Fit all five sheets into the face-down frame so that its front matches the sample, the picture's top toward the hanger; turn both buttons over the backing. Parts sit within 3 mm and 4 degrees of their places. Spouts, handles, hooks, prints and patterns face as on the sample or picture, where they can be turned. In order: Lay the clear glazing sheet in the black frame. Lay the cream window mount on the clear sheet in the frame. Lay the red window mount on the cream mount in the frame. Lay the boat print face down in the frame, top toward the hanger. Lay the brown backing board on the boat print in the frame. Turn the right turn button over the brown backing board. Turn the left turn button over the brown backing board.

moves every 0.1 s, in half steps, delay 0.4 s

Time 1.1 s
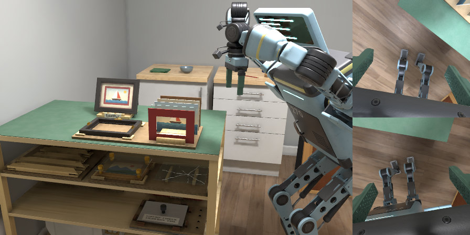C518 R572551638501600500482500598110e589533703 L556570553500600500481500598110e609538501

hold
R500496500 L500494500e494506499
R501484502e506482501 L501482502e487510499
R503468500e510466500 L501468502e483504500
R502456499e509456499 L502456499498500501500e485494503
R502446499500500503500e509452496 L502446499e487484506
R500448500e508454497 L500448500e491478509
R501452502e508456497 L500452500500500500500e496474508
R500460500e506460498 L500460500e499472506
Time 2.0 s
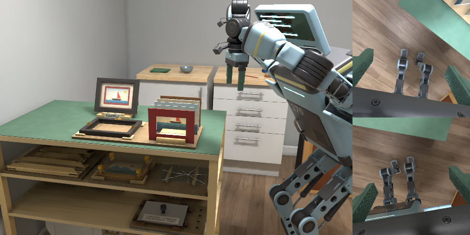C518 R573546639501600500482500598110e590529703 L556564553499600500481500598110e607539501

R502462499e504460499 L500462500e501470504
R500458500e504458499 L501458502e503462505
R500454500e506454498 L501452502501500502500e506456505
R500456500e506456498 L500456500e506456505
R500458500e506458498 L499460498500500500500e507458507
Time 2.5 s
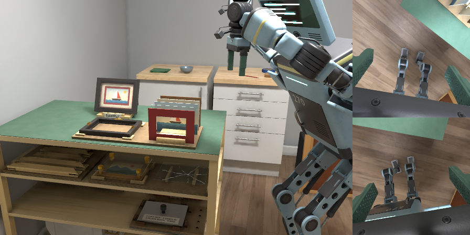C518 R573533639500600500482500598110e592517702 L556551553499600500481500598110e605533503

R497468500e504464499 L497470500e505464507
R494482499500500497500e502468503 L496484501e505472504
R494496499 L496498501500500497500
R497504500
L499506498
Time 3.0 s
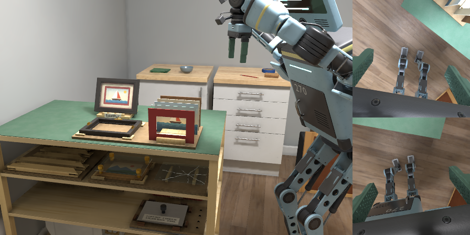C518 R573521639500600500482500598110e593505702 L556540553498600500481500598110e606522505

hold
hold
hold
B504501507
B512502518
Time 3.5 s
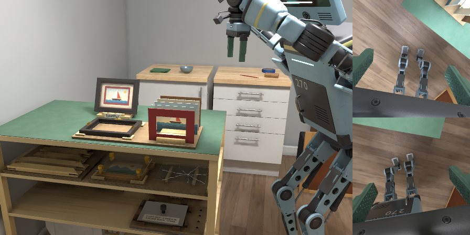C518 R572520638501600500482500598110e593502702 L556539553500600500481500598110e607519505

B521503531
B528505543
B535507554
B541508562
B545509569
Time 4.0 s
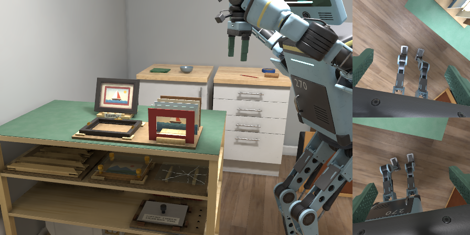C518 R569520634500600500478500598110e589501699 L556538548499600500478500598110e607519503

B548510574
B549511577
B549511576
B547510574
B544509569
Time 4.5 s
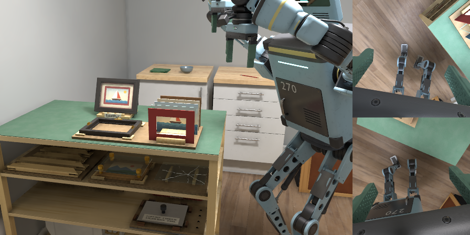C518 R546520600501600500457500590110e554501671 L552539513500600500457500590110e612519483

B540508562
B534507553
B528506544
B520504532
B512502519
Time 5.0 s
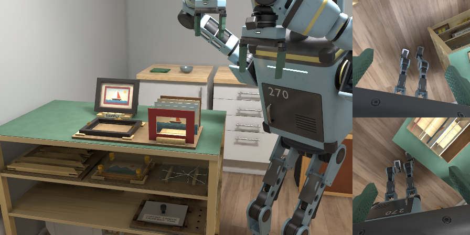C518 R529520553501600501434500575110e517501623 L559539471500600500434500575110e626519458

L502498506
hold
hold
hold
hold
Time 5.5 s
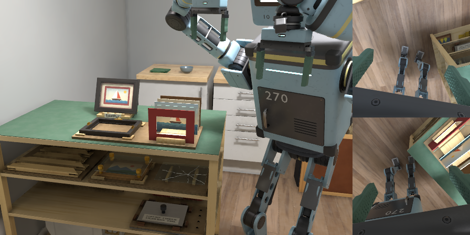C518 R526520530501600501425500566110e504501594 L566539452500600500425500566110e635519447

hold
hold
hold
R496510505500504500460
R489524513500512500460
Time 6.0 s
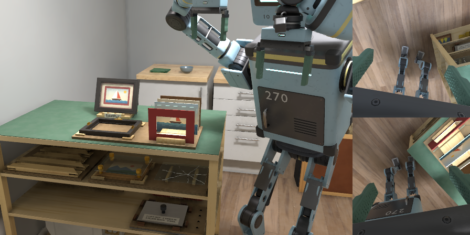C518 R526520531501600501425500567110e504501595 L566539453500600500425500566110e635519447

R482542523500520500460
R475554530500526500460
R469568539500532500460
R465578544500538500468e479542567
R462580547500540500500e483544569
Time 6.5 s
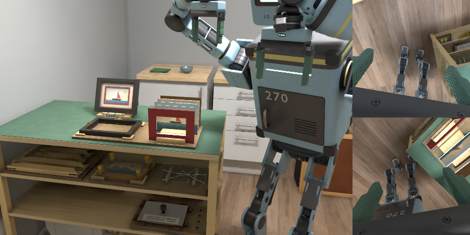C518 R525524533500600501430500571086e503503596 L566539453500600500425500566110e635519447

R462580547500540500500e484550568
R462582547498540501500e487554565 L500500500
R464584545498540501500e492556565
R464582545500538500500e497554561
R462582547500538500500
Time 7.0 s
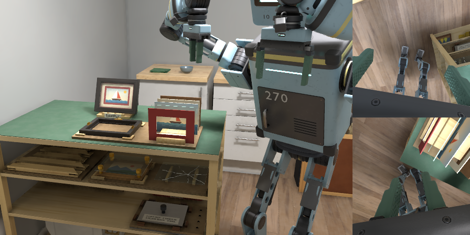C518 R516543544500600501456500590032e497513611 L566539453500600500425500566110e635519447

R462582547500540500500
R464582545500540500500
R467572540500534500500
R473560534500528500500
R481544525500522500500
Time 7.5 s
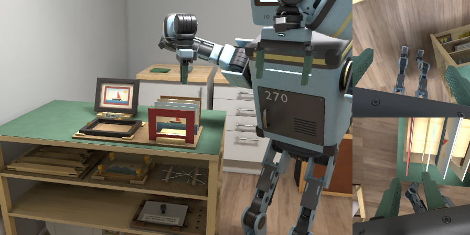C518 R506566557500600500492500600032e496528628 L566539453500600500425500566110e635519447

R487528516498516501500
R493514507
hold
R500500500
hold
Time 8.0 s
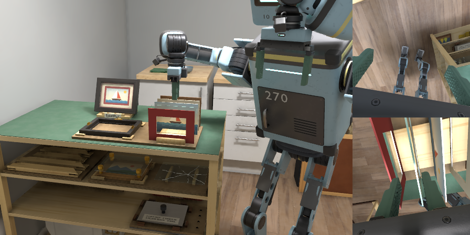C518 R500582566500600500519500598032e499541641 L566539453500600500425500566110e635519447

hold
R500506503502500499500
R497516507
R495528511503500500500
R495536511503500500500
R497542507
R500544503
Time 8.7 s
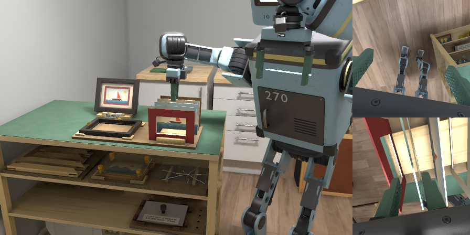C518 R499584567500600500521500598032e499542642 L566539453500600500425500566110e635519447

R500534500
R500522500
R500510500
hold
hold
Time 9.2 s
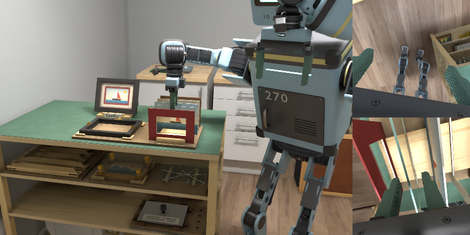C518 R498594569500600502521498598032e500545644 L566539453500600500425500566110e635519447

R500500500500500500468
hold
hold
hold
hold
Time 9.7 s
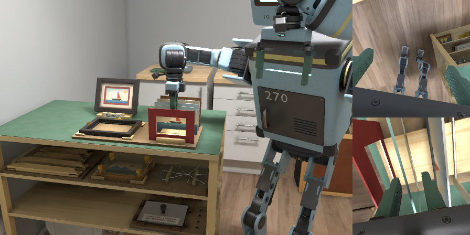C518 R498597569500600502521498598032e500546644 L566539453500600500425500566110e635519447

hold
R498494501
R496482501
R487462502
R476442505
R454444511498500501500
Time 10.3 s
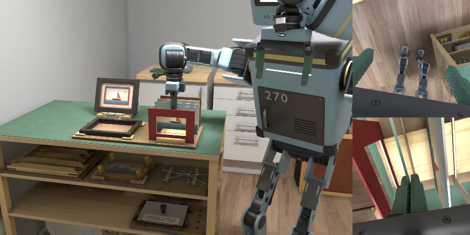C518 R498597569500600502521498598002e500546644 L566539453500600500425500566110e635519447

R422466518494500502500
R404488527490500503500
R398498533483500504500
R398500536477500506500
R398502536475500506500
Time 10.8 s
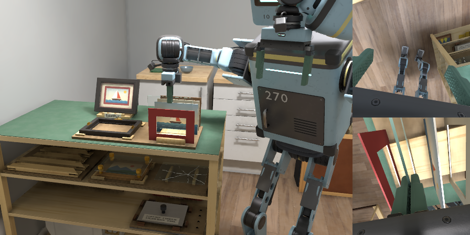C518 R492586570500600501521499598002e500544645 L566539453500600500425500566110e635519447

R399504534475500506500
R399506534475500506500
R398508536474500508500
R399508534474500508500
R404508531476500507500
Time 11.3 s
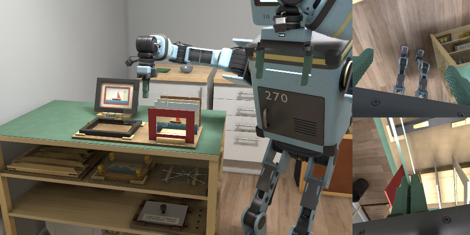C518 R466585579498599484521516596002e505548652 L566539453500600500425500566110e635519447

R412508528479500505500
R429508521483500504500
R453506514488500504500
R475506506492500503500
R490508503
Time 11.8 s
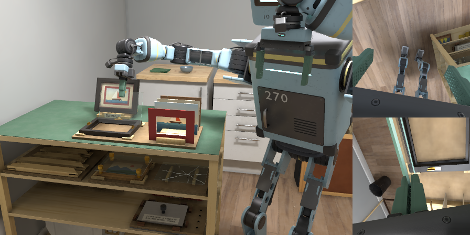C518 R440587588492592461519539590002e506549653 L566539453500600500425500566110e635519447

R497508500
hold
R502502499
hold
hold
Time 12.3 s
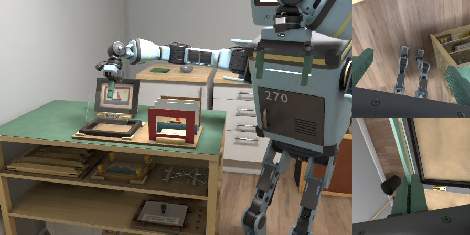C518 R428589592490587452518549585002e503548649 L566539453500600500425500566110e635519447

hold
R500508500
R499516498499502498500
R497524500
R496526498
R499526498
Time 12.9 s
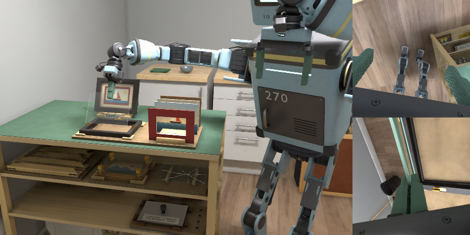C518 R428590592490587452518549586002e503549650 L566539453500600500425500566110e635519447

R500526497
R502522499
R500518500
R500510500
hold
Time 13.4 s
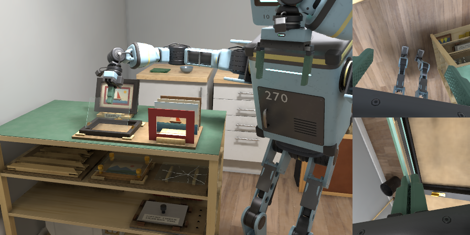C518 R428596591490587452519549585002e503549649 L566539453500600500425500566110e635519447

hold
hold
R500498500500500500530
hold
hold
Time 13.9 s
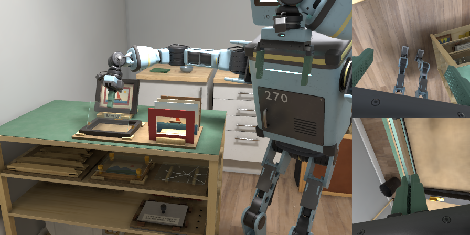C518 R428600591490587452519549585002e503550649 L566539453500600500425500566110e635519447

hold
hold
hold
R501504504
R503510515
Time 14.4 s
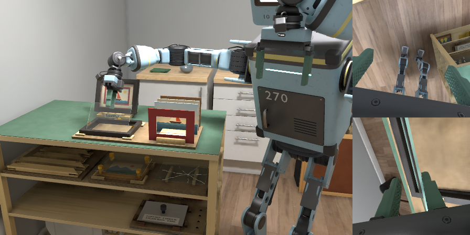C518 R428600591490587452519549585032e503550649 L566539453500600500425500566110e635519447

R506524530
R507542541
R508556543
R507564537
R507556534
R507534534
R507514534
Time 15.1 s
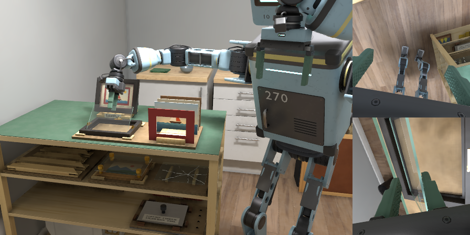C518 R429605597490587452519549585032e505551652 L566539453500600500425500566110e635519447

R508502531
R506494523
R505484511
R511466502502500499500
R520446498504500499500
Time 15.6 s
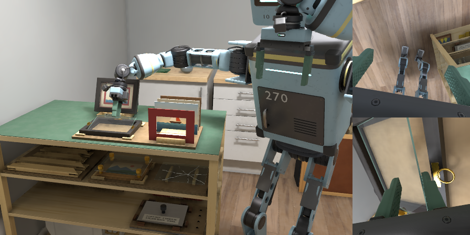C518 R431616607490587452519549585032e508552656 L566539453500600500425500566110e635519447

R538436495509500499500e525502529
R560436487515500497500e529506531
R573442482519500496500e528506526
R578444479521500495500
R583448478521500495500
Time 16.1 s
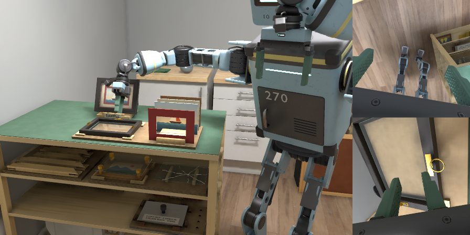C518 R434609609490588453519548586032e512551660 L566539453500600500425500566110e635519447

R587452478523500494500
R590460478523500494500
R594468477523498494500
R596480476523498494500
R599490477523500494500e495498496
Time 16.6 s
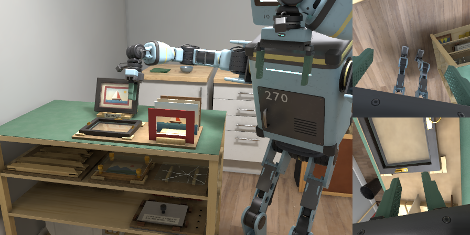C518 R453593605493595469520532593032e519552666 L566539453500600500425500566110e635519447

R594496477520500493500e490504493
R587500480518498494500
R569504483514498495500
R546504489509500496500
R525502494505500497500
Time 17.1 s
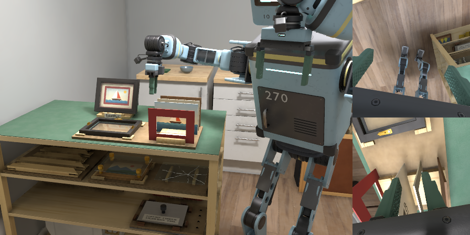C518 R478586599497599490521511597032e519551667 L566539453500600500425500566110e635519447

R510502497
hold
hold
hold
R500510500
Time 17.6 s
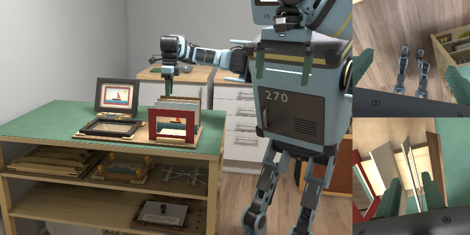C518 R493586595499600501521499598032e517550665 L566539453500600500425500566110e635519447

R500522500
R500536500502500499500
R498546501
R498542501
R500530503499500498500
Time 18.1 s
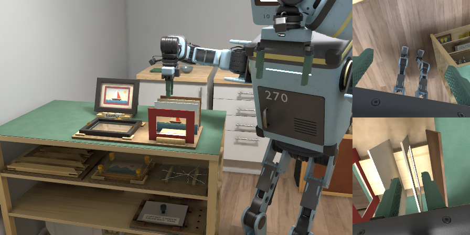C518 R494587595500600501521499598032e517550665 L566539453500600500425500566110e635519447

R500514500
R500504500
hold
hold
R500500500500500500468
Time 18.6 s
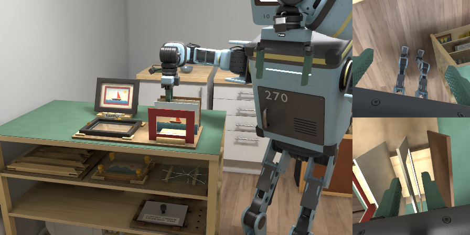C518 R493597595501600502521498598032e519550666 L566539453500600500425500566110e635519447

hold
hold
hold
hold
hold
R500494500
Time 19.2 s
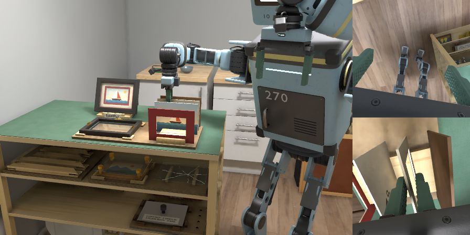C518 R493597595501600501521498598008e519550666 L566539453500600500425500566110e635519447

R496484501
R487466502
R476448505
R454448508
R427466515
R408484519
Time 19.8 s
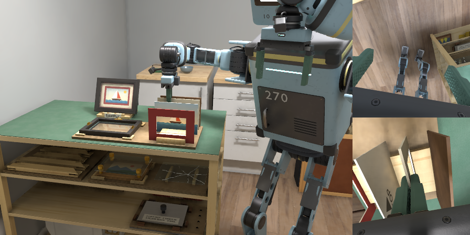C518 R493595595501600501521498598002e519550666 L566539453500600500425500566110e635519447

R402494521
R399498520
R398500516498500504500
R396502510491500504500
R396504502483500504500
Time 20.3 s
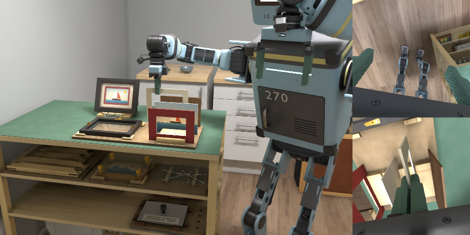C518 R478585598502600501521499598002e514549662 L566539453500600500425500566110e635519447

R401506494477500506500
R409508486471500508500
R415510480468500510500
R418512477467500509500
R422514477467500509500
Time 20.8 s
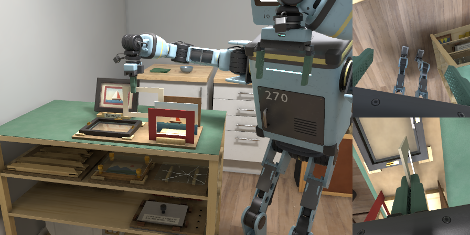C518 R451585602501600494521505598002e507548654 L566539453500600500425500566110e635519447

R427516476469500508500
R439516480473500507500
R457512484482502506500
R474510491490502503500
R490510497e495496493
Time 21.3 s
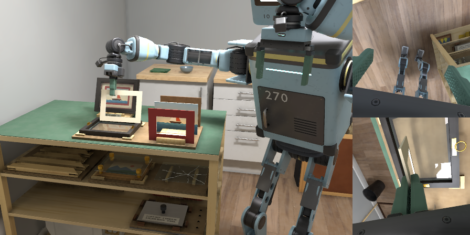C518 R428588597494594466520534592002e501548646 L566539453500600500425500566110e635519447

R499510498498500501500
R500504500
hold
hold
hold
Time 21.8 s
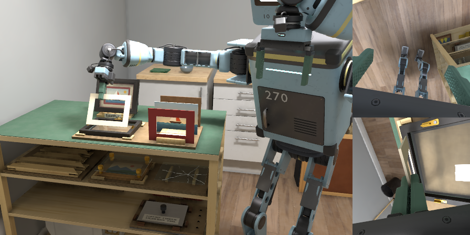C518 R418592594491588453519548586002e497549639 L566539453500600500425500566110e635519447

R499508498
R497516495500498500500
R497522495
R499526498
R500524500
R500518500
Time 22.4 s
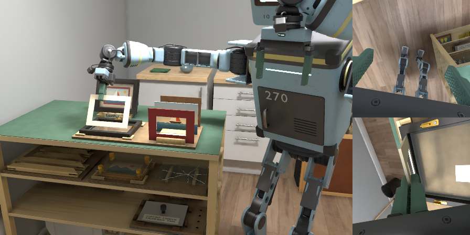C518 R418593594491587452519549585002e497549640 L566539453500600500425500566110e635519447

R502510499
hold
R500500500
hold
R500500500500500500530
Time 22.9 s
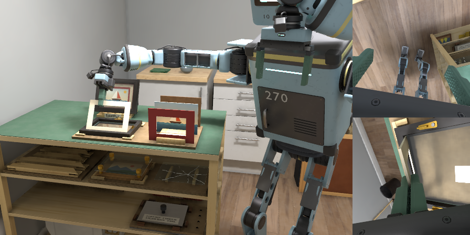C518 R418599593491587452518549586002e497551639 L566539453500600500425500566110e635519447

hold
hold
hold
hold
R501504509
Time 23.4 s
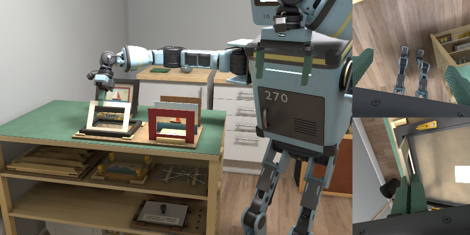C518 R418599593491587452518549586009e497551639 L566539453500600500425500566110e635519447

R504510519
R508522531
R508536539
R508548539
R506556533
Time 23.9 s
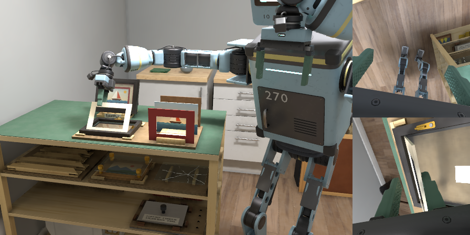C518 R418600594491587452518548586032e497551639 L566539453500600500425500566110e635519447

R507558527
R505552524
R506532525
R506512530
R506502530
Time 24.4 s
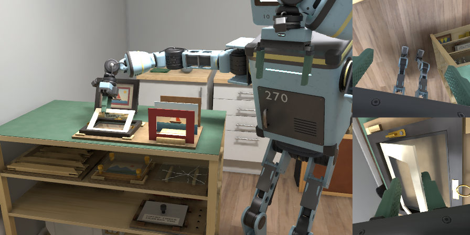C518 R420611603491587452518549586032e500552644 L566539453500600500425500566110e635519447

R506498523
R505488514
R508474504
R519452492502500499500
R532436482506500498500
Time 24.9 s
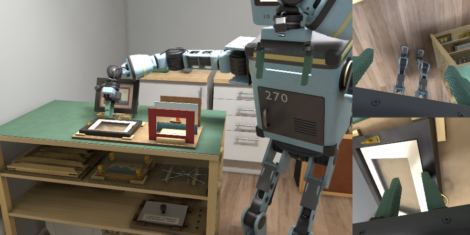C518 R422617611491587452518549585032e501554646 L566539453500600500425500566110e635519447

R549438465510500497500
R562450446513500498500
R570456436515500497500
R571458435517500496500
R571458435517500496500
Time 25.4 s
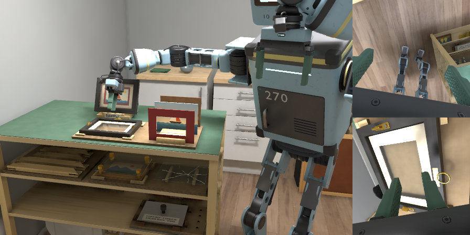C518 R427606609491589455518546587032e505551652 L566539453500600500425500566110e635519447

R570458433517500496500
R571460435517500496500
R574464435517500496500
R577472436517500496500
R583478437515500497500
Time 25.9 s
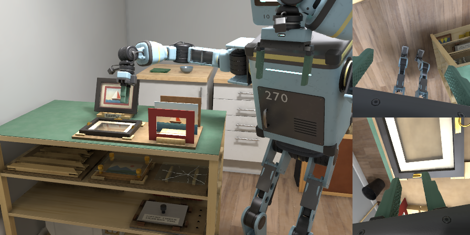C518 R446594592494595469520532593032e509548657 L566539453500600500425500566110e635519447

R585486440515500497500
R587494443514500495500e471500459
R590500444515500494500e469496453
R588502445515500497500e470494448
R583504451515500497500
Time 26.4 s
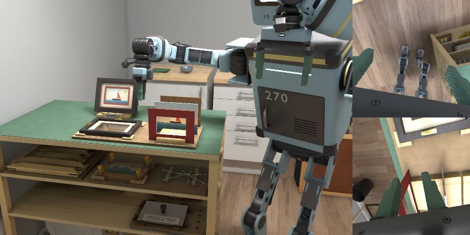C518 R466586575496599484521516596032e504548650 L566539453500600500425500566110e635519447

R575502457512500496500
R553502467508500497500
R532502480503500498500
R516500491
R504500499502500499500
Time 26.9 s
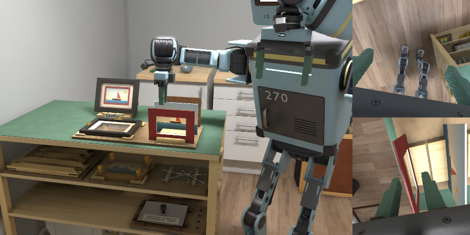C518 R489586560499600498521502598032e496548637 L566539453500600500425500566110e635519447

R500500500
hold
R500502500
R500510500
R500520500
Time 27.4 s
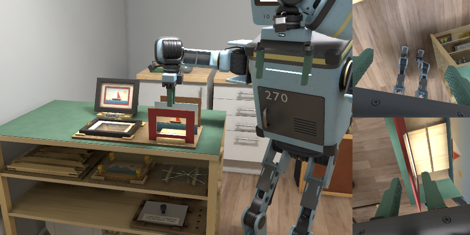C518 R495586556500600502521498598032e493548630 L566539453500600500425500566110e635519447

R501536502
R501546502
R501540502499500498500
R501528502
R501514502
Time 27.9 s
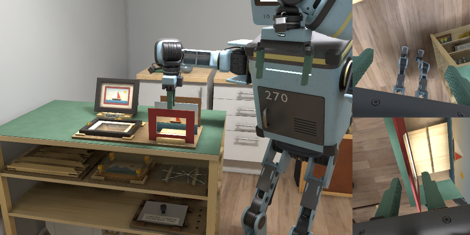C518 R495589556500600502521498598032e493549631 L566539453500600500425500566110e635519447

hold
hold
R499500498500500500468
hold
R500500500
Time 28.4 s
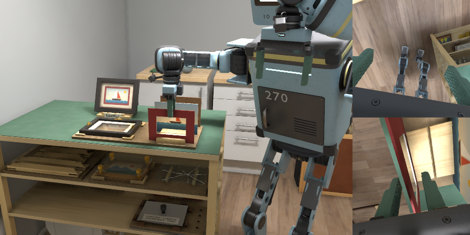C518 R496597557501600501521499598032e494551632 L566539453500600500425500566110e635519447

hold
hold
hold
R498494501
R494482502
R485460503
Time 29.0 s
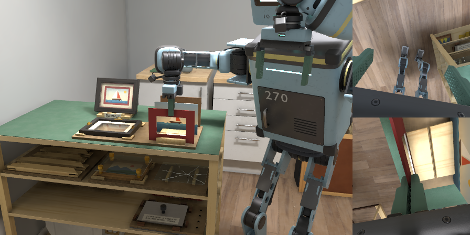C518 R496597557501600501521499598002e494551632 L566539453500600500425500566110e635519447

R472440505
R449444514497500502500
R421468527492500503500
R403492539488500504500
R401502548482500503500
R404506551479500505500
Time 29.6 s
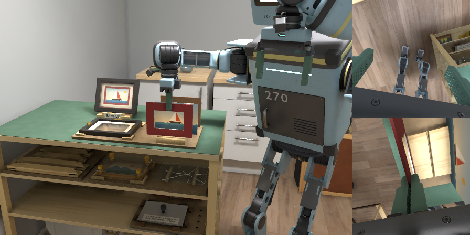C518 R492589557501600501521499598002e494549632 L566539453500600500425500566110e635519447

R406506554476500507500
R406506554475500506500
R406508554475500506500
R406510554476500507500
R408510553477500506500
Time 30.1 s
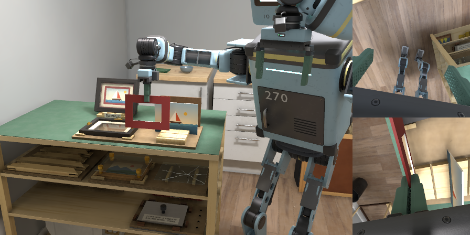C518 R469586568499599488521512597002e499549643 L566539453500600500425500566110e635519447

R411510551476500505500
R416512545479500505500
R432510536483500504500
R456508524488500504500
R476506515
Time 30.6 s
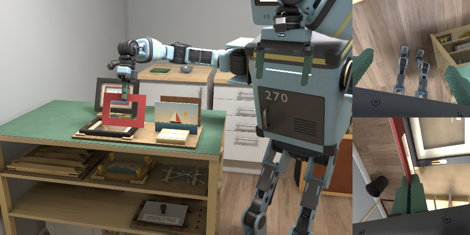C518 R443588583493593465520535591002e505548651 L566539453500600500425500566110e635519447

R491510504498500501500
R499510498
hold
hold
hold
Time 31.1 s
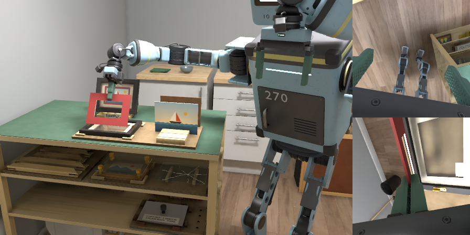C518 R428590592491587452518549585002e503549649 L566539453500600500425500566110e635519447

R502506499
R502516496
R500522497
R499524498
R500522497
R500518497
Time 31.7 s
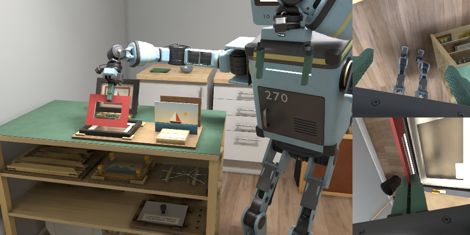C518 R428592592490587452518549585002e503550649 L566539453500600500425500566110e635519447

hold
hold
R500500500
hold
R500500500500500500530
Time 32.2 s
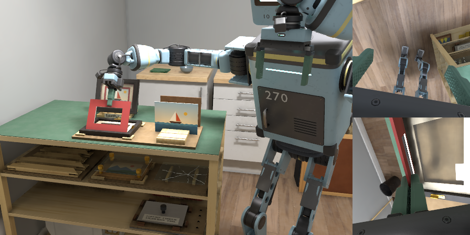C518 R428598591490587452518549585002e503550649 L566539453500600500425500566110e635519447

hold
hold
hold
hold
R501504509
R504510519
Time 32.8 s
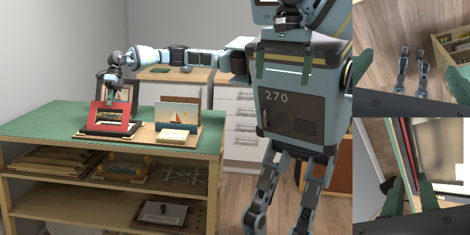C518 R428598591491587452518549585029e503550649 L566539453500600500425500566110e635519447

R506524533
R508536539
R508548539
R508554531
R506556525
R505552524
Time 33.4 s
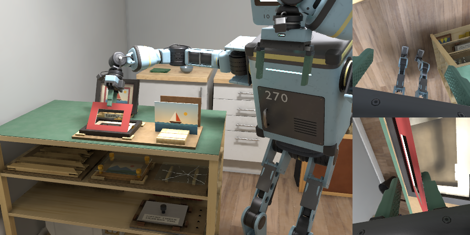C518 R429601595491587452518549585032e505550651 L566539453500600500425500566110e635519447

R505534528
R506512530
R506502530
R505496524
R505486514
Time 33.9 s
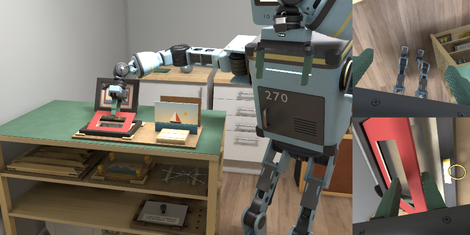C518 R431615603491587452518549585032e507550654 L566539453500600500425500566110e635519447

R508472504499502498500
R519450496503516493500
R530436491507532490500
R538442485511550485500
R545458480513562481500e525456519
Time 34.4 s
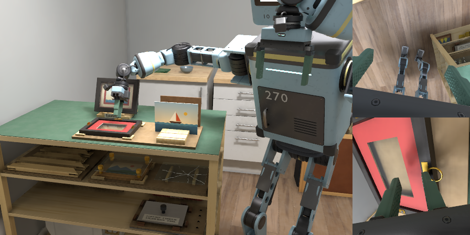C518 R432615610490587452518549585032e509548657 L566539453500600500425500566110e635519447

R545464478514568478500e517446507
R548466478513572476500e509440496
R549466475513574476500e502448489
R551466476513574476500
R553466475514578478500
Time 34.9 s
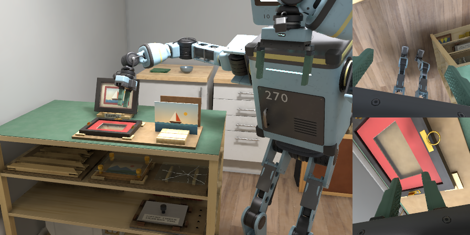C518 R440602607485592463551539576032e516541663 L566539453500600500425500566110e635519447

R556470475513580476500
R562474473509584479500
R566474473509588481500
R570478470506592484500e494486487
R572486471502594486500e500476490
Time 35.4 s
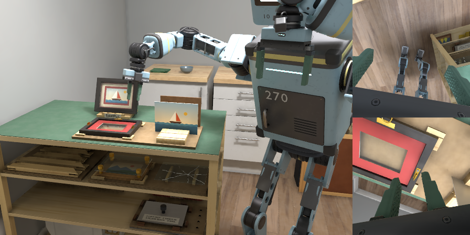C518 R454592600487598486595516528032e516530660 L566539453500600500425500566110e635519447

R572492471500594490500e504478495
R572496471501592494500e507476495
R572500474500592497500e508472494
R572502474499590498500
R571500472499588498500
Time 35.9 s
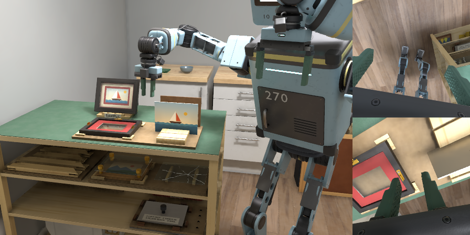C518 R472586592498600500586502450032e514526657 L566539453500600500425500566110e635519447

R565502474499582498500
R555502478499572498500
R538502485499552498500
R523500491500532500500
R511500495500516500500
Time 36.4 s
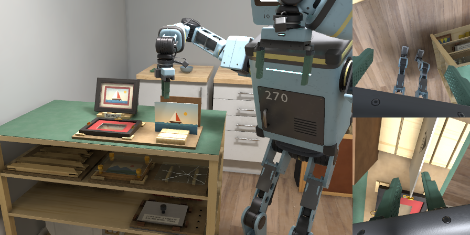C518 R491586585500600501521501402032e516519656 L566539453500600500425500566110e635519447

R504500499
hold
hold
R500510500
R500522500
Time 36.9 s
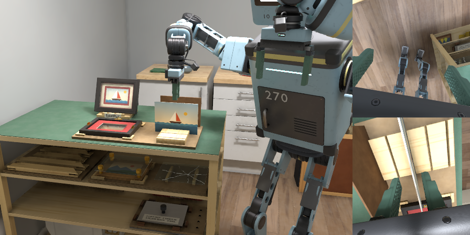C518 R500586581500600501479501402032e517514654 L566539453500600500425500566110e635519447

R502536499499498498500
R502544499
R502538499
R500528500502500499500
R500514500
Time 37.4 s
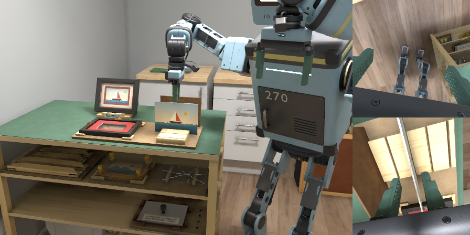C518 R501588581500600501479501402032e516515653 L566539453500600500425500566110e635519447

hold
hold
R500500500500500500468
hold
hold
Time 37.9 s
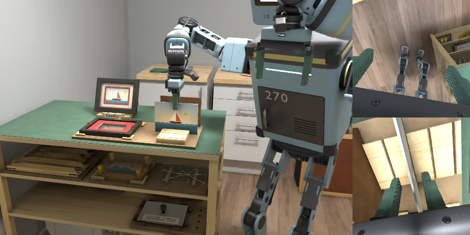C518 R501597581501600502479502402032e513519652 L566539453500600500425500566110e635519447

hold
R500498500
R497488500
R491474501
R481452504
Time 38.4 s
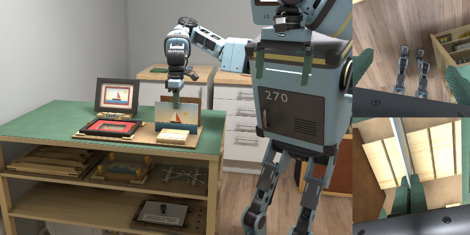C518 R501597581501600502479502402002e513519652 L566539453500600500425500566110e635519447

R467438506498496501500
R439452507500476500500
R414478507500452500500
R408496501500430500500
R414500497501412502500
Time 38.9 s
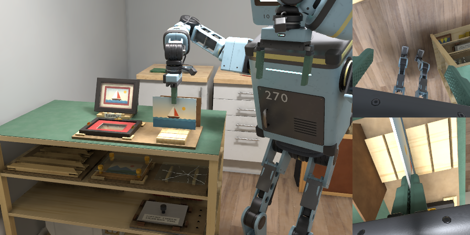C518 R498589581501600501480502402002e515517653 L566539453500600500425500566110e635519447

R425500494501402504500
R434500493501400504500
R438500495499398508500
R437502498498398511500
R440502501497398517500
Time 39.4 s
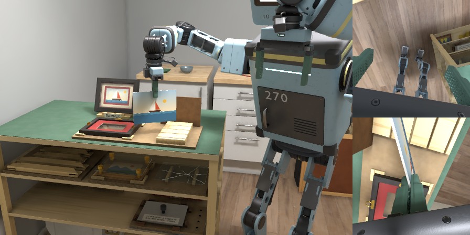C518 R476584582501600502537501407002e510523651 L566539453500600500425500566110e635519447

R442502504494400519500
R445502509492404520500
R449506511493410522500e503558522
R449508511492416523500e507526517
R449508514491420521500e516494518
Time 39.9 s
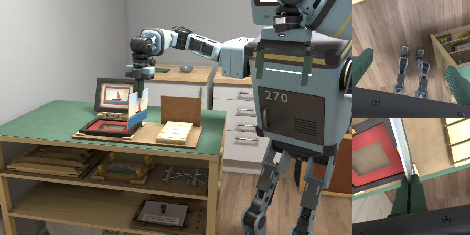C518 R460585581492600497597507476002e506529648 L566539453500600500425500566110e635519447

R449506519489422523500e512490514
R448510520489424523500
R445510519487426524500
R445514519488430521500
R446510517488436521500
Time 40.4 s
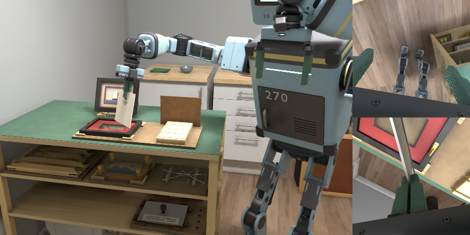C518 R446587585483596477583526550002e507538653 L566539453500600500425500566110e635518447

R455508512490446517500
R469506508494462512500
R483508504496480508500
R494508502
R498508501501500502500
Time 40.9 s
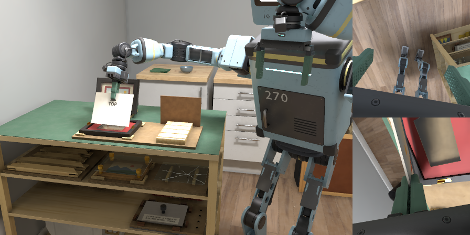C518 R431589590487589456531546583002e506545653 L566539453500600500425500566110e635519447

hold
hold
hold
R501500502
hold
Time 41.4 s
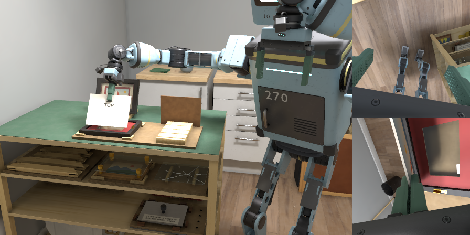C518 R428591591489587452518549585002e503553649 L566539453500600500425500566110e635519447

hold
R499506498
R499514498
R499520498
R497522500
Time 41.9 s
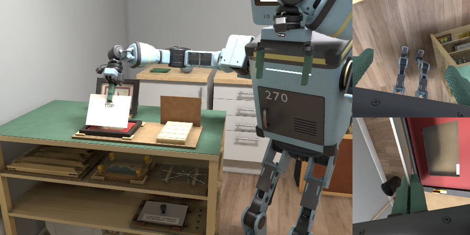C518 R428591591489587452518549585002e503553649 L566539453500600500425500566110e635519447

R500520500
R500516500
R500508500
hold
hold
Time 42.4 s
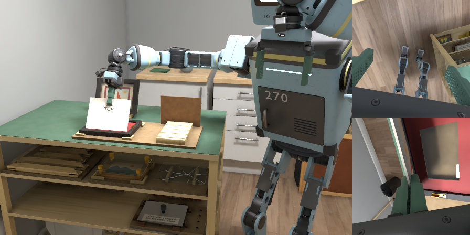C518 R428596591489587452518549585002e503554649 L566539453500600500425500566110e635519447

hold
hold
hold
R500500500500500500531
hold
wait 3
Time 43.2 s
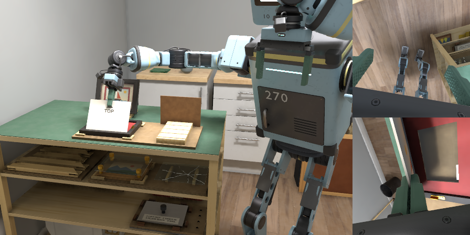C518 R428598591489587452518549585002e503554649 L566539453500600500425500566110e635519447

hold
R501502504
R502506513
R506516525
R508528536
R509540540
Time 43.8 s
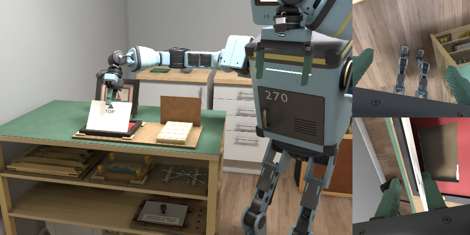C518 R428598591489587452518549585033e503554649 L566539453500600500425500566110e635519447

R508552536
R506558530
R505558524
R505544524
R505524528
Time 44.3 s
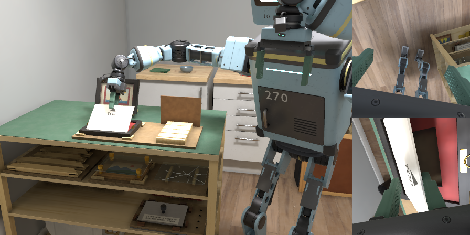C518 R430605599489587452518549585033e506545653 L566539453500600500425500566110e635519447

R506506530
R507500527
R506494518
R506484508
R511466502502500499500
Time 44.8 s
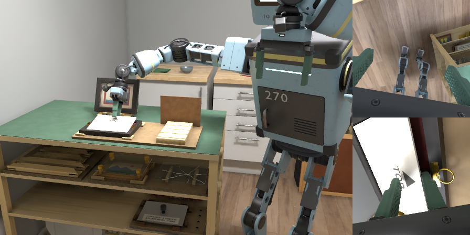C518 R431616606489587452518549585033e507544653 L566539453500600500425500566110e635519447

R523446501503500498500
R541436503508500497500
R563438502515500497500
R576442500519498496500
R583444500521498495500
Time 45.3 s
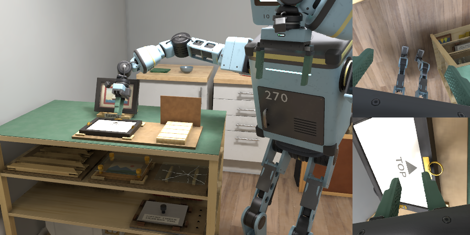C518 R433611609489587453518549585033e508538655 L566539453500600500425500566110e635519447

R586448500523500494500
R590452500523500494500
R594458497523500494500
R595466496523500494500e556434482
R599478494523500494500e553460499
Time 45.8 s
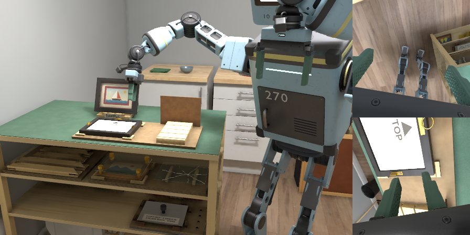C518 R452594610492594467519534592033e519514655 L566539453500600500425500566110e635519447

R601488494523500494500e548482515
R595494496521498495500e539494521
R585498496518498494500e529502521
R568502496514500495500e517506517
R544502496509500496500e509506513
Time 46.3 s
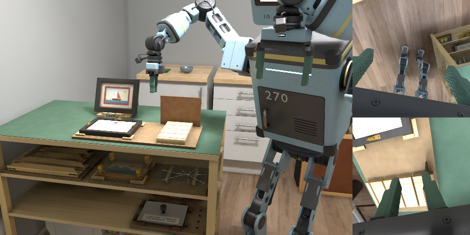C518 R478586609497599487521513597033e534494652 L566539453500600500425500566110e635519447

R523502498e505504507
R509502499502500499500e501504502
hold
hold
hold
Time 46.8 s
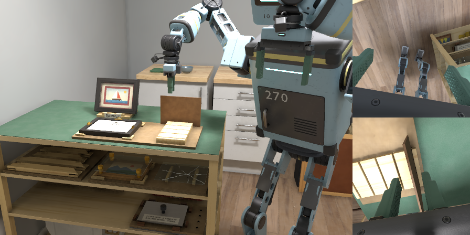C518 R496585608500600501521499598033e542494656 L566539453500600500425500566110e635519447

R504506499e496506505
R510514497e494514512
R521524495e493522517
R528532495e491528521
R530534494e491530521
R530534494e491520511
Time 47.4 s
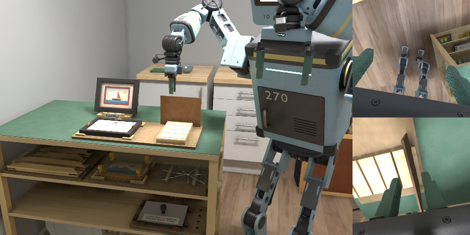C518 R497586607501600501521499598033e542495657 L566539453500600500425500566110e635519447

R524528495
R515518497
R508508497
hold
R500500500
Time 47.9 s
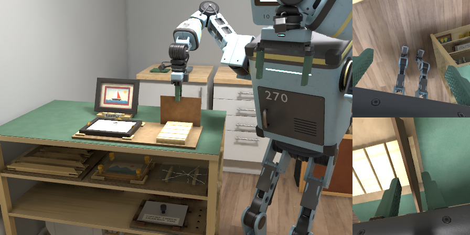C518 R504595606501600501521499598033e539501661 L566539453500600500425500566110e635519447

hold
R500500500500500500468
hold
hold
hold
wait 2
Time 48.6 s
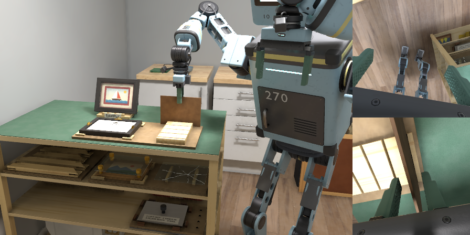C518 R506596605501600501521499598030e539501661 L566539453500600500425500566110e635519447

R500498500
R496488501
R491472501
R479450505
R460436506e515508514
R429454504494500502500e486524512
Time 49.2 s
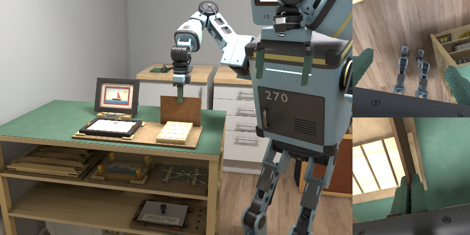C518 R506596605501600501521499598003e539501661 L566539453500600500425500566110e635519447

R403484498490500503500
R390500490485500503500
R388506481479500505500
R387506475475500506500
R388506474475500506500
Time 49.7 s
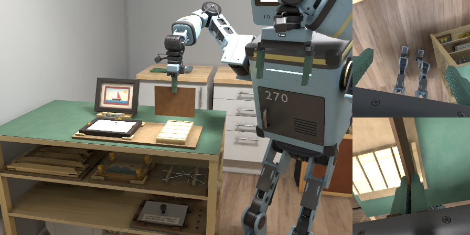C518 R497585606500600499521501598003e541503663 L566539453500600500425500566110e635519447

R387508472476500507500
R389510471476502507500
R388512469476500507500
R390512470476500507500
R397512472477500506500
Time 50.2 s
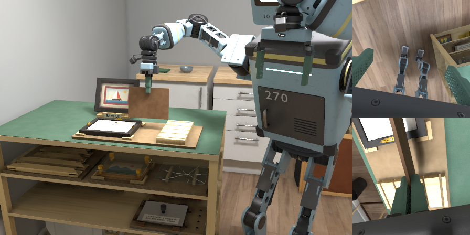C518 R467586602497598480521520596003e525517663 L566539453500600500425500566110e635519447

R408510474479500505500
R433510481485502503500
R457508488491502504500
R480506492
R495508496
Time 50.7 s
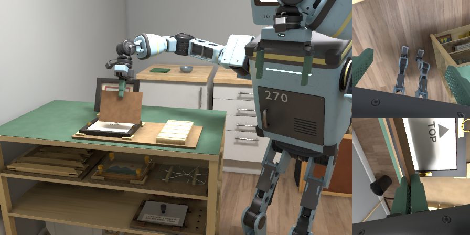C518 R438588594492591459519542589003e509540655 L566539453500600500425500566110e635519447

R500506500
hold
R500500500
hold
R500502500
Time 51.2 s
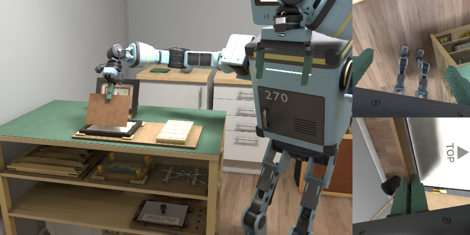C518 R427591591490587452518549585003e503554648 L566539453500600500425500566110e635519447

R499510498
R500518497
R500524497
R500522497
R500512497
hold
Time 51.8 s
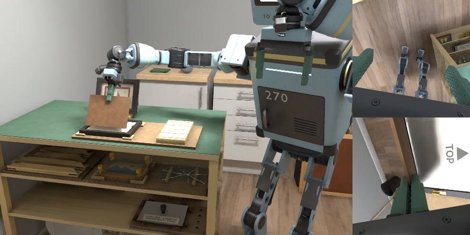C518 R427593591490587452518549585003e503554649 L566539453500600500425500566110e635519447

R500500500
hold
R500500500500500500529
hold
hold
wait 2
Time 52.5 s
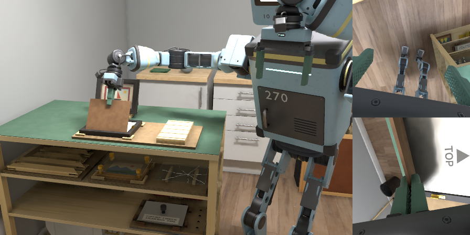C518 R427597591490587452518549585003e503554649 L566539453500600500425500566110e635519447

hold
hold
R501504509
R504512519
R506524533
R509536540
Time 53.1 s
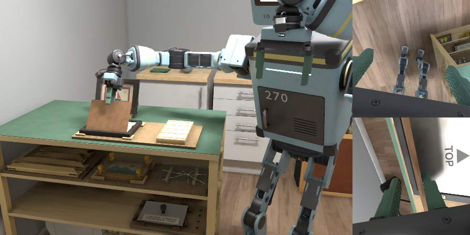C518 R427597591490587452518549585032e503554649 L566539453500600500425500566110e635519447

R508548539
R506556533
R504560527
R505556524
R506538525
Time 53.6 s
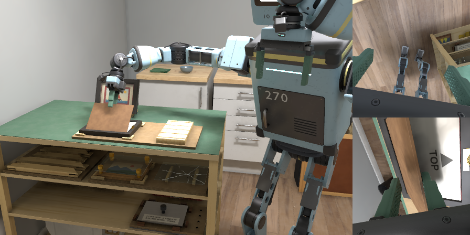C518 R429603598490587452518549585032e505548652 L566539453500600500425500566110e635519447

R506516530
R505504528
R506498523
R504486512
R502474503500502497500
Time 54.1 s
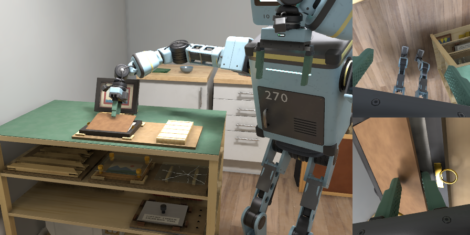C518 R430616605490587452518549585032e506546653 L566539453500600500425500566110e635519447

R507460490503516493500
R515454480507534490500
R522470469511550485500
R528494463513562481500
R531508461514570478500
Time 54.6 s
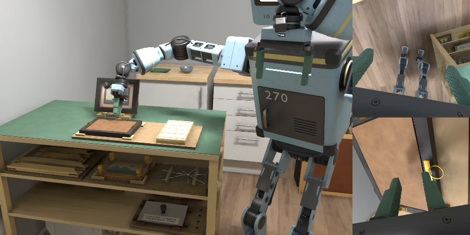C518 R431612609490587453520549585032e508541654 L566539453500600500425500566110e635519447

R533510460514572478500
R534508459513572476500
R538508456514576475500
R541510454516582474500
R543512453517582476500e479446390
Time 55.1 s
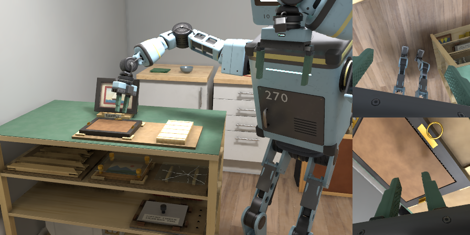C518 R438608600484594471568532566032e509526651 L566539453500600500425500566110e635519447

R539510458515574477500e483462399
R530506466512560482500
R519502479506540488500
R512504489504522492500
R505506497
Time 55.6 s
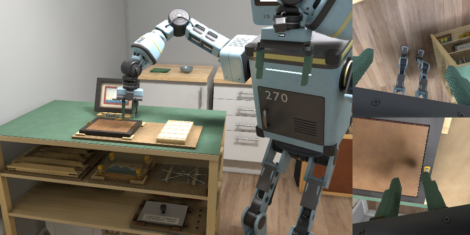C518 R449611588493600495600508506032e503510629 L566539453500600500425500566110e635519447

R500506500500502500500
hold
R500502500
hold
hold
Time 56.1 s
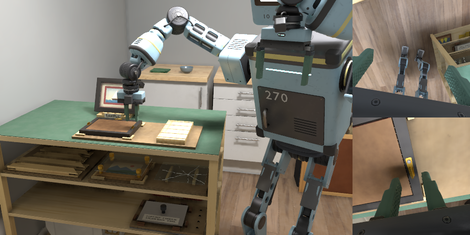C518 R453612583500600501598500480032e501508617 L566539453500600500425500566110e635519447

R500506500500500500485
R501514502
R501524502
R503530500
R503526500502500499500
R500518500
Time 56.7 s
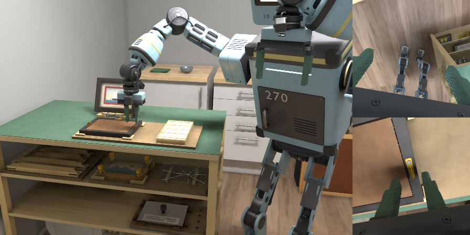C518 R453613583500600501598500479025e501508616 L566539453500600500425500566110e635519447

R500510500500500500500
R500504500
hold
hold
R500500500500500500483
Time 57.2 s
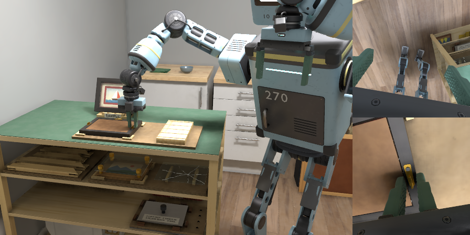C518 R453619584501600502598500479017e499511615 L566539453500600500425500566110e635519447

hold
hold
hold
R500500500500502500500
R498500501500510500500
R497500502500524500500
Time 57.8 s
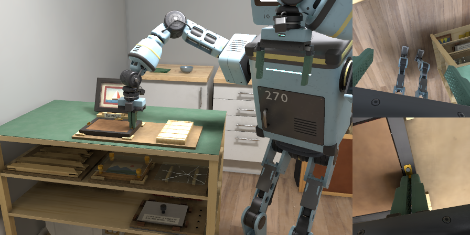C518 R453620584500600502598500479003e499512615 L566539453500600500425500566110e635519447

R492500503500544500500
R491500504500562500500
R489500508501580502500
R488500511501594502500e502492479
R490498514501598502500e501496487
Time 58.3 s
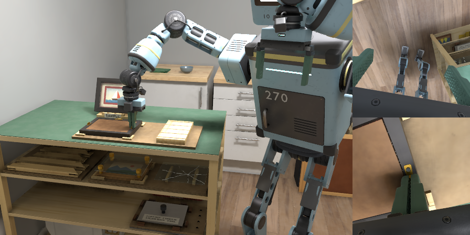C518 R452620584501600501595500468002e499511614 L566539453500600500425500566110e635519447

R492498516501598502500e501496494
R493498515500592500500e502496496
R495498513500582500500e502496496
R498500511501568502500e503496498
R500498510501550502500e502498506
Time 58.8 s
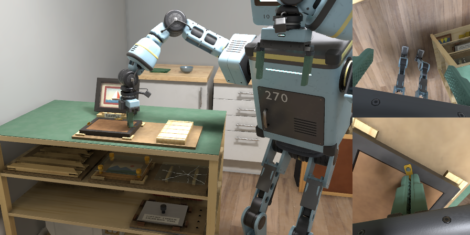C518 R450619586501600501543501410002e499510610 L566539453500600500425500566110e635519447

R500498507501532502500e501498504
R501498504501518502500
R500498503501508502500
hold
hold
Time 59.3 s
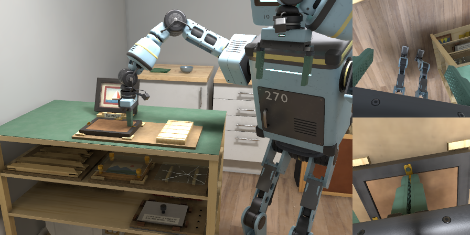C518 R449619589501600501482501402002e499510610 L566539453500600500425500566110e635519447

R498498501501500502530
hold
hold
R502500499
hold
hold
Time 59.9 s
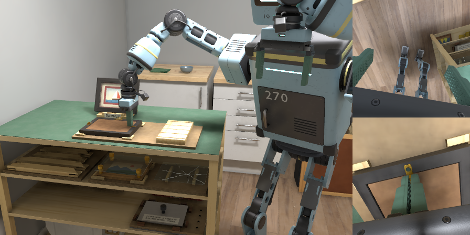C518 R449619589501600501477501403003e499510610 L566539453500600500425500566110e635519447

R500498500
R500488500
R498474501500498500500
R486456500503484500500
R466448504506466501500e504498519
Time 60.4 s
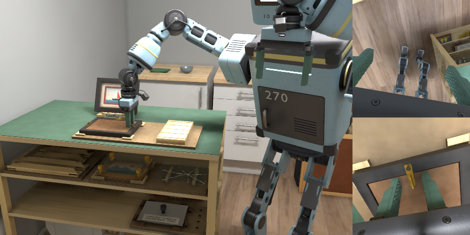C518 R449619589500600501477501403032e499509609 L566539453500600500425500566110e635519447

R436466506512440504500e487528516
R410490512518416504500e473552500
R397502514521402505500
R393502512521400505500
R398504511519402506500
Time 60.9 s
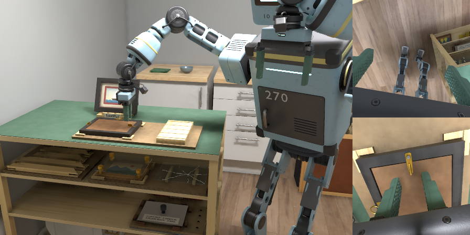C518 R446611590499600503489503401032e501507612 L566539453500600500425500566110e635519447

R401502509519406506500
R411502506516416506500
R425502504513430505500
R445502502510450503500
R467502499507468503500
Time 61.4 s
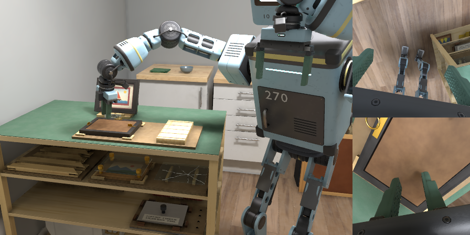C518 R420610592487598515567520429032e493524608 L566539453500600500425500566110e635519447

R484504499504484502500
R494506499501494502500
R497506500
hold
hold
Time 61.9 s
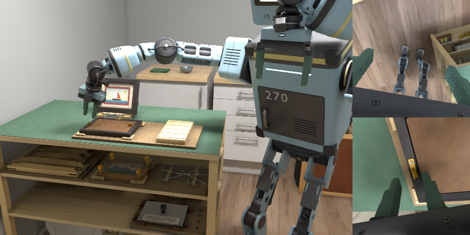C518 R403610594476596516594527478032e489539602 L566539453500600500425500566110e635519447

hold
R500506500498500501485
R500516500
R500526500
R499532498
R499528498
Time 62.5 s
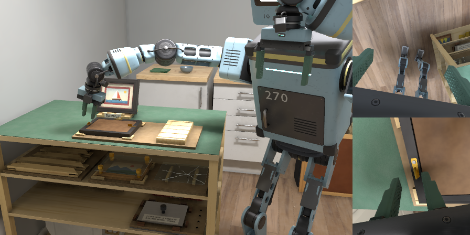C518 R402611594475596516594527481032e489540601 L566539453500600500425500566110e635519447

R500520500
hold
hold
hold
R500500500500500500483
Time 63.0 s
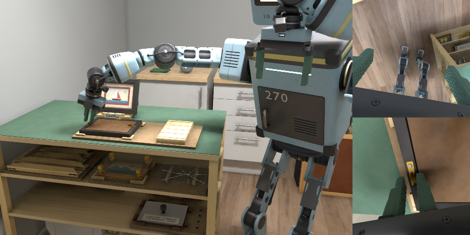C518 R402617593475596515594528481017e488544600 L566539453500600500425500566110e635519447

hold
hold
hold
R501502502500496500500
R503502500500486500500
R507504503502468499500
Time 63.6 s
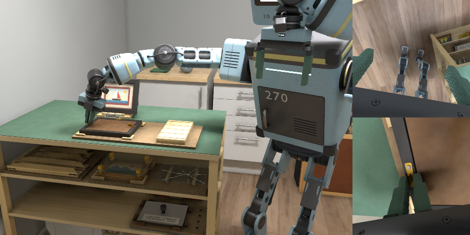C518 R402618593475596515594528481004e488545600 L566539453500600500425500566110e635519447

R510504503502448499500
R512504504499430498500
R515504507499414498500
R514504510500404500500
R514504512502406499500
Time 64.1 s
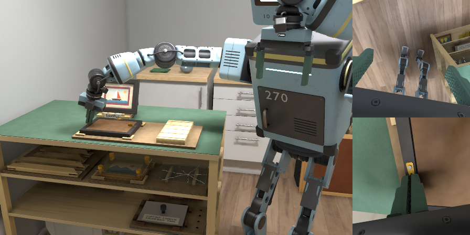C518 R402618593473596512596528492003e489543603 L566539453500600500425500566110e635519447

R510504515502410499500
R509504516503414500500
R506504515501422502500
R503504515500438500500
R501504512500456500500
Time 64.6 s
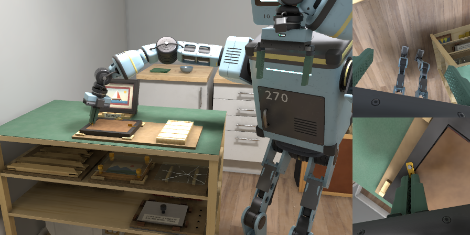C518 R406618594474596490575527561003e491541618 L566539453500600500425500566110e635519447

R500504510501472502500
R499504508501484502500
hold
hold
R499504506503498500520
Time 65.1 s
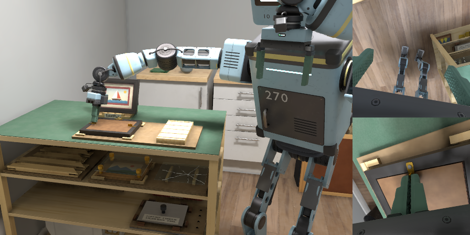C518 R407618597486596476525527593003e490548618 L566539453500600500425500566110e635519447

hold
R498504504500500500500
hold
hold
R500490500
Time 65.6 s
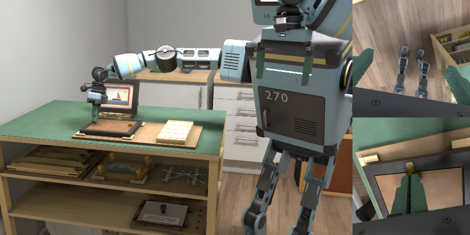C518 R408618597487596475517527595005e490549617 L566539453500600500425500566110e635519447

R500480500
R505458504
R512438506
R529426514e522454575
R545424522e538472598
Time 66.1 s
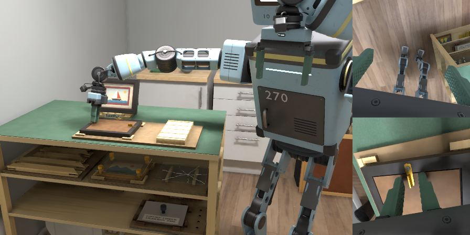C518 R407618597487596475517527595023e490549617 L566539453500600500425500566110e635519447

R550430526
R547438525
R537456518
R523470511
R512486506
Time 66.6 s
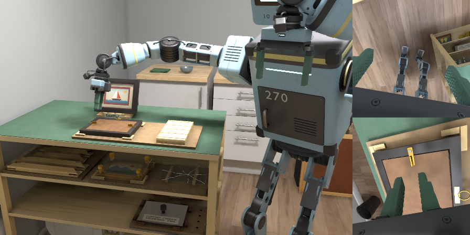C518 R413602601487596476518527595023e495540632 L566539453500600500425500566110e635519447

hold
hold
R500500500
hold
R500498500501500502500
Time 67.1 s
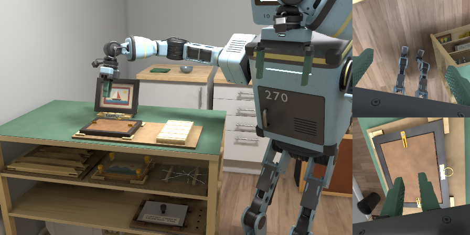C518 R422591605487596476518526595023e501542645 L566539453500600500425500566110e635519447

hold
hold
R500502500
hold
hold
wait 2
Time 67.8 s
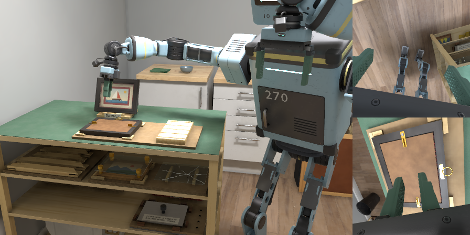C518 R422591605486596476517526595023e501542646 L566539453500600500425500566110e635519447

hold
hold
hold
hold
hold
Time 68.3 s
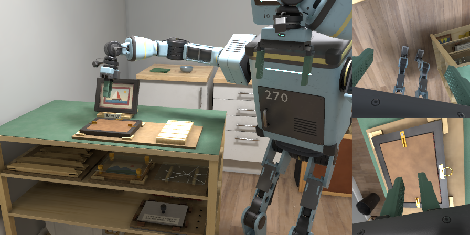C518 R422591605487596476517526595023e501542646 L566539453500600500425500566110e635519447

hold
hold
hold
hold
hold
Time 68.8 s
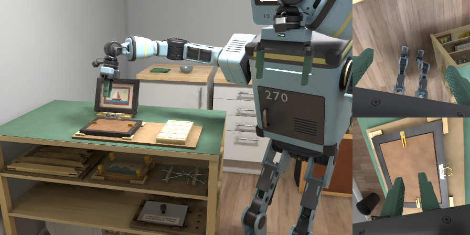C518 R422591605487596476517526595023e501542646 L566539453500600500425500566110e635519447

done
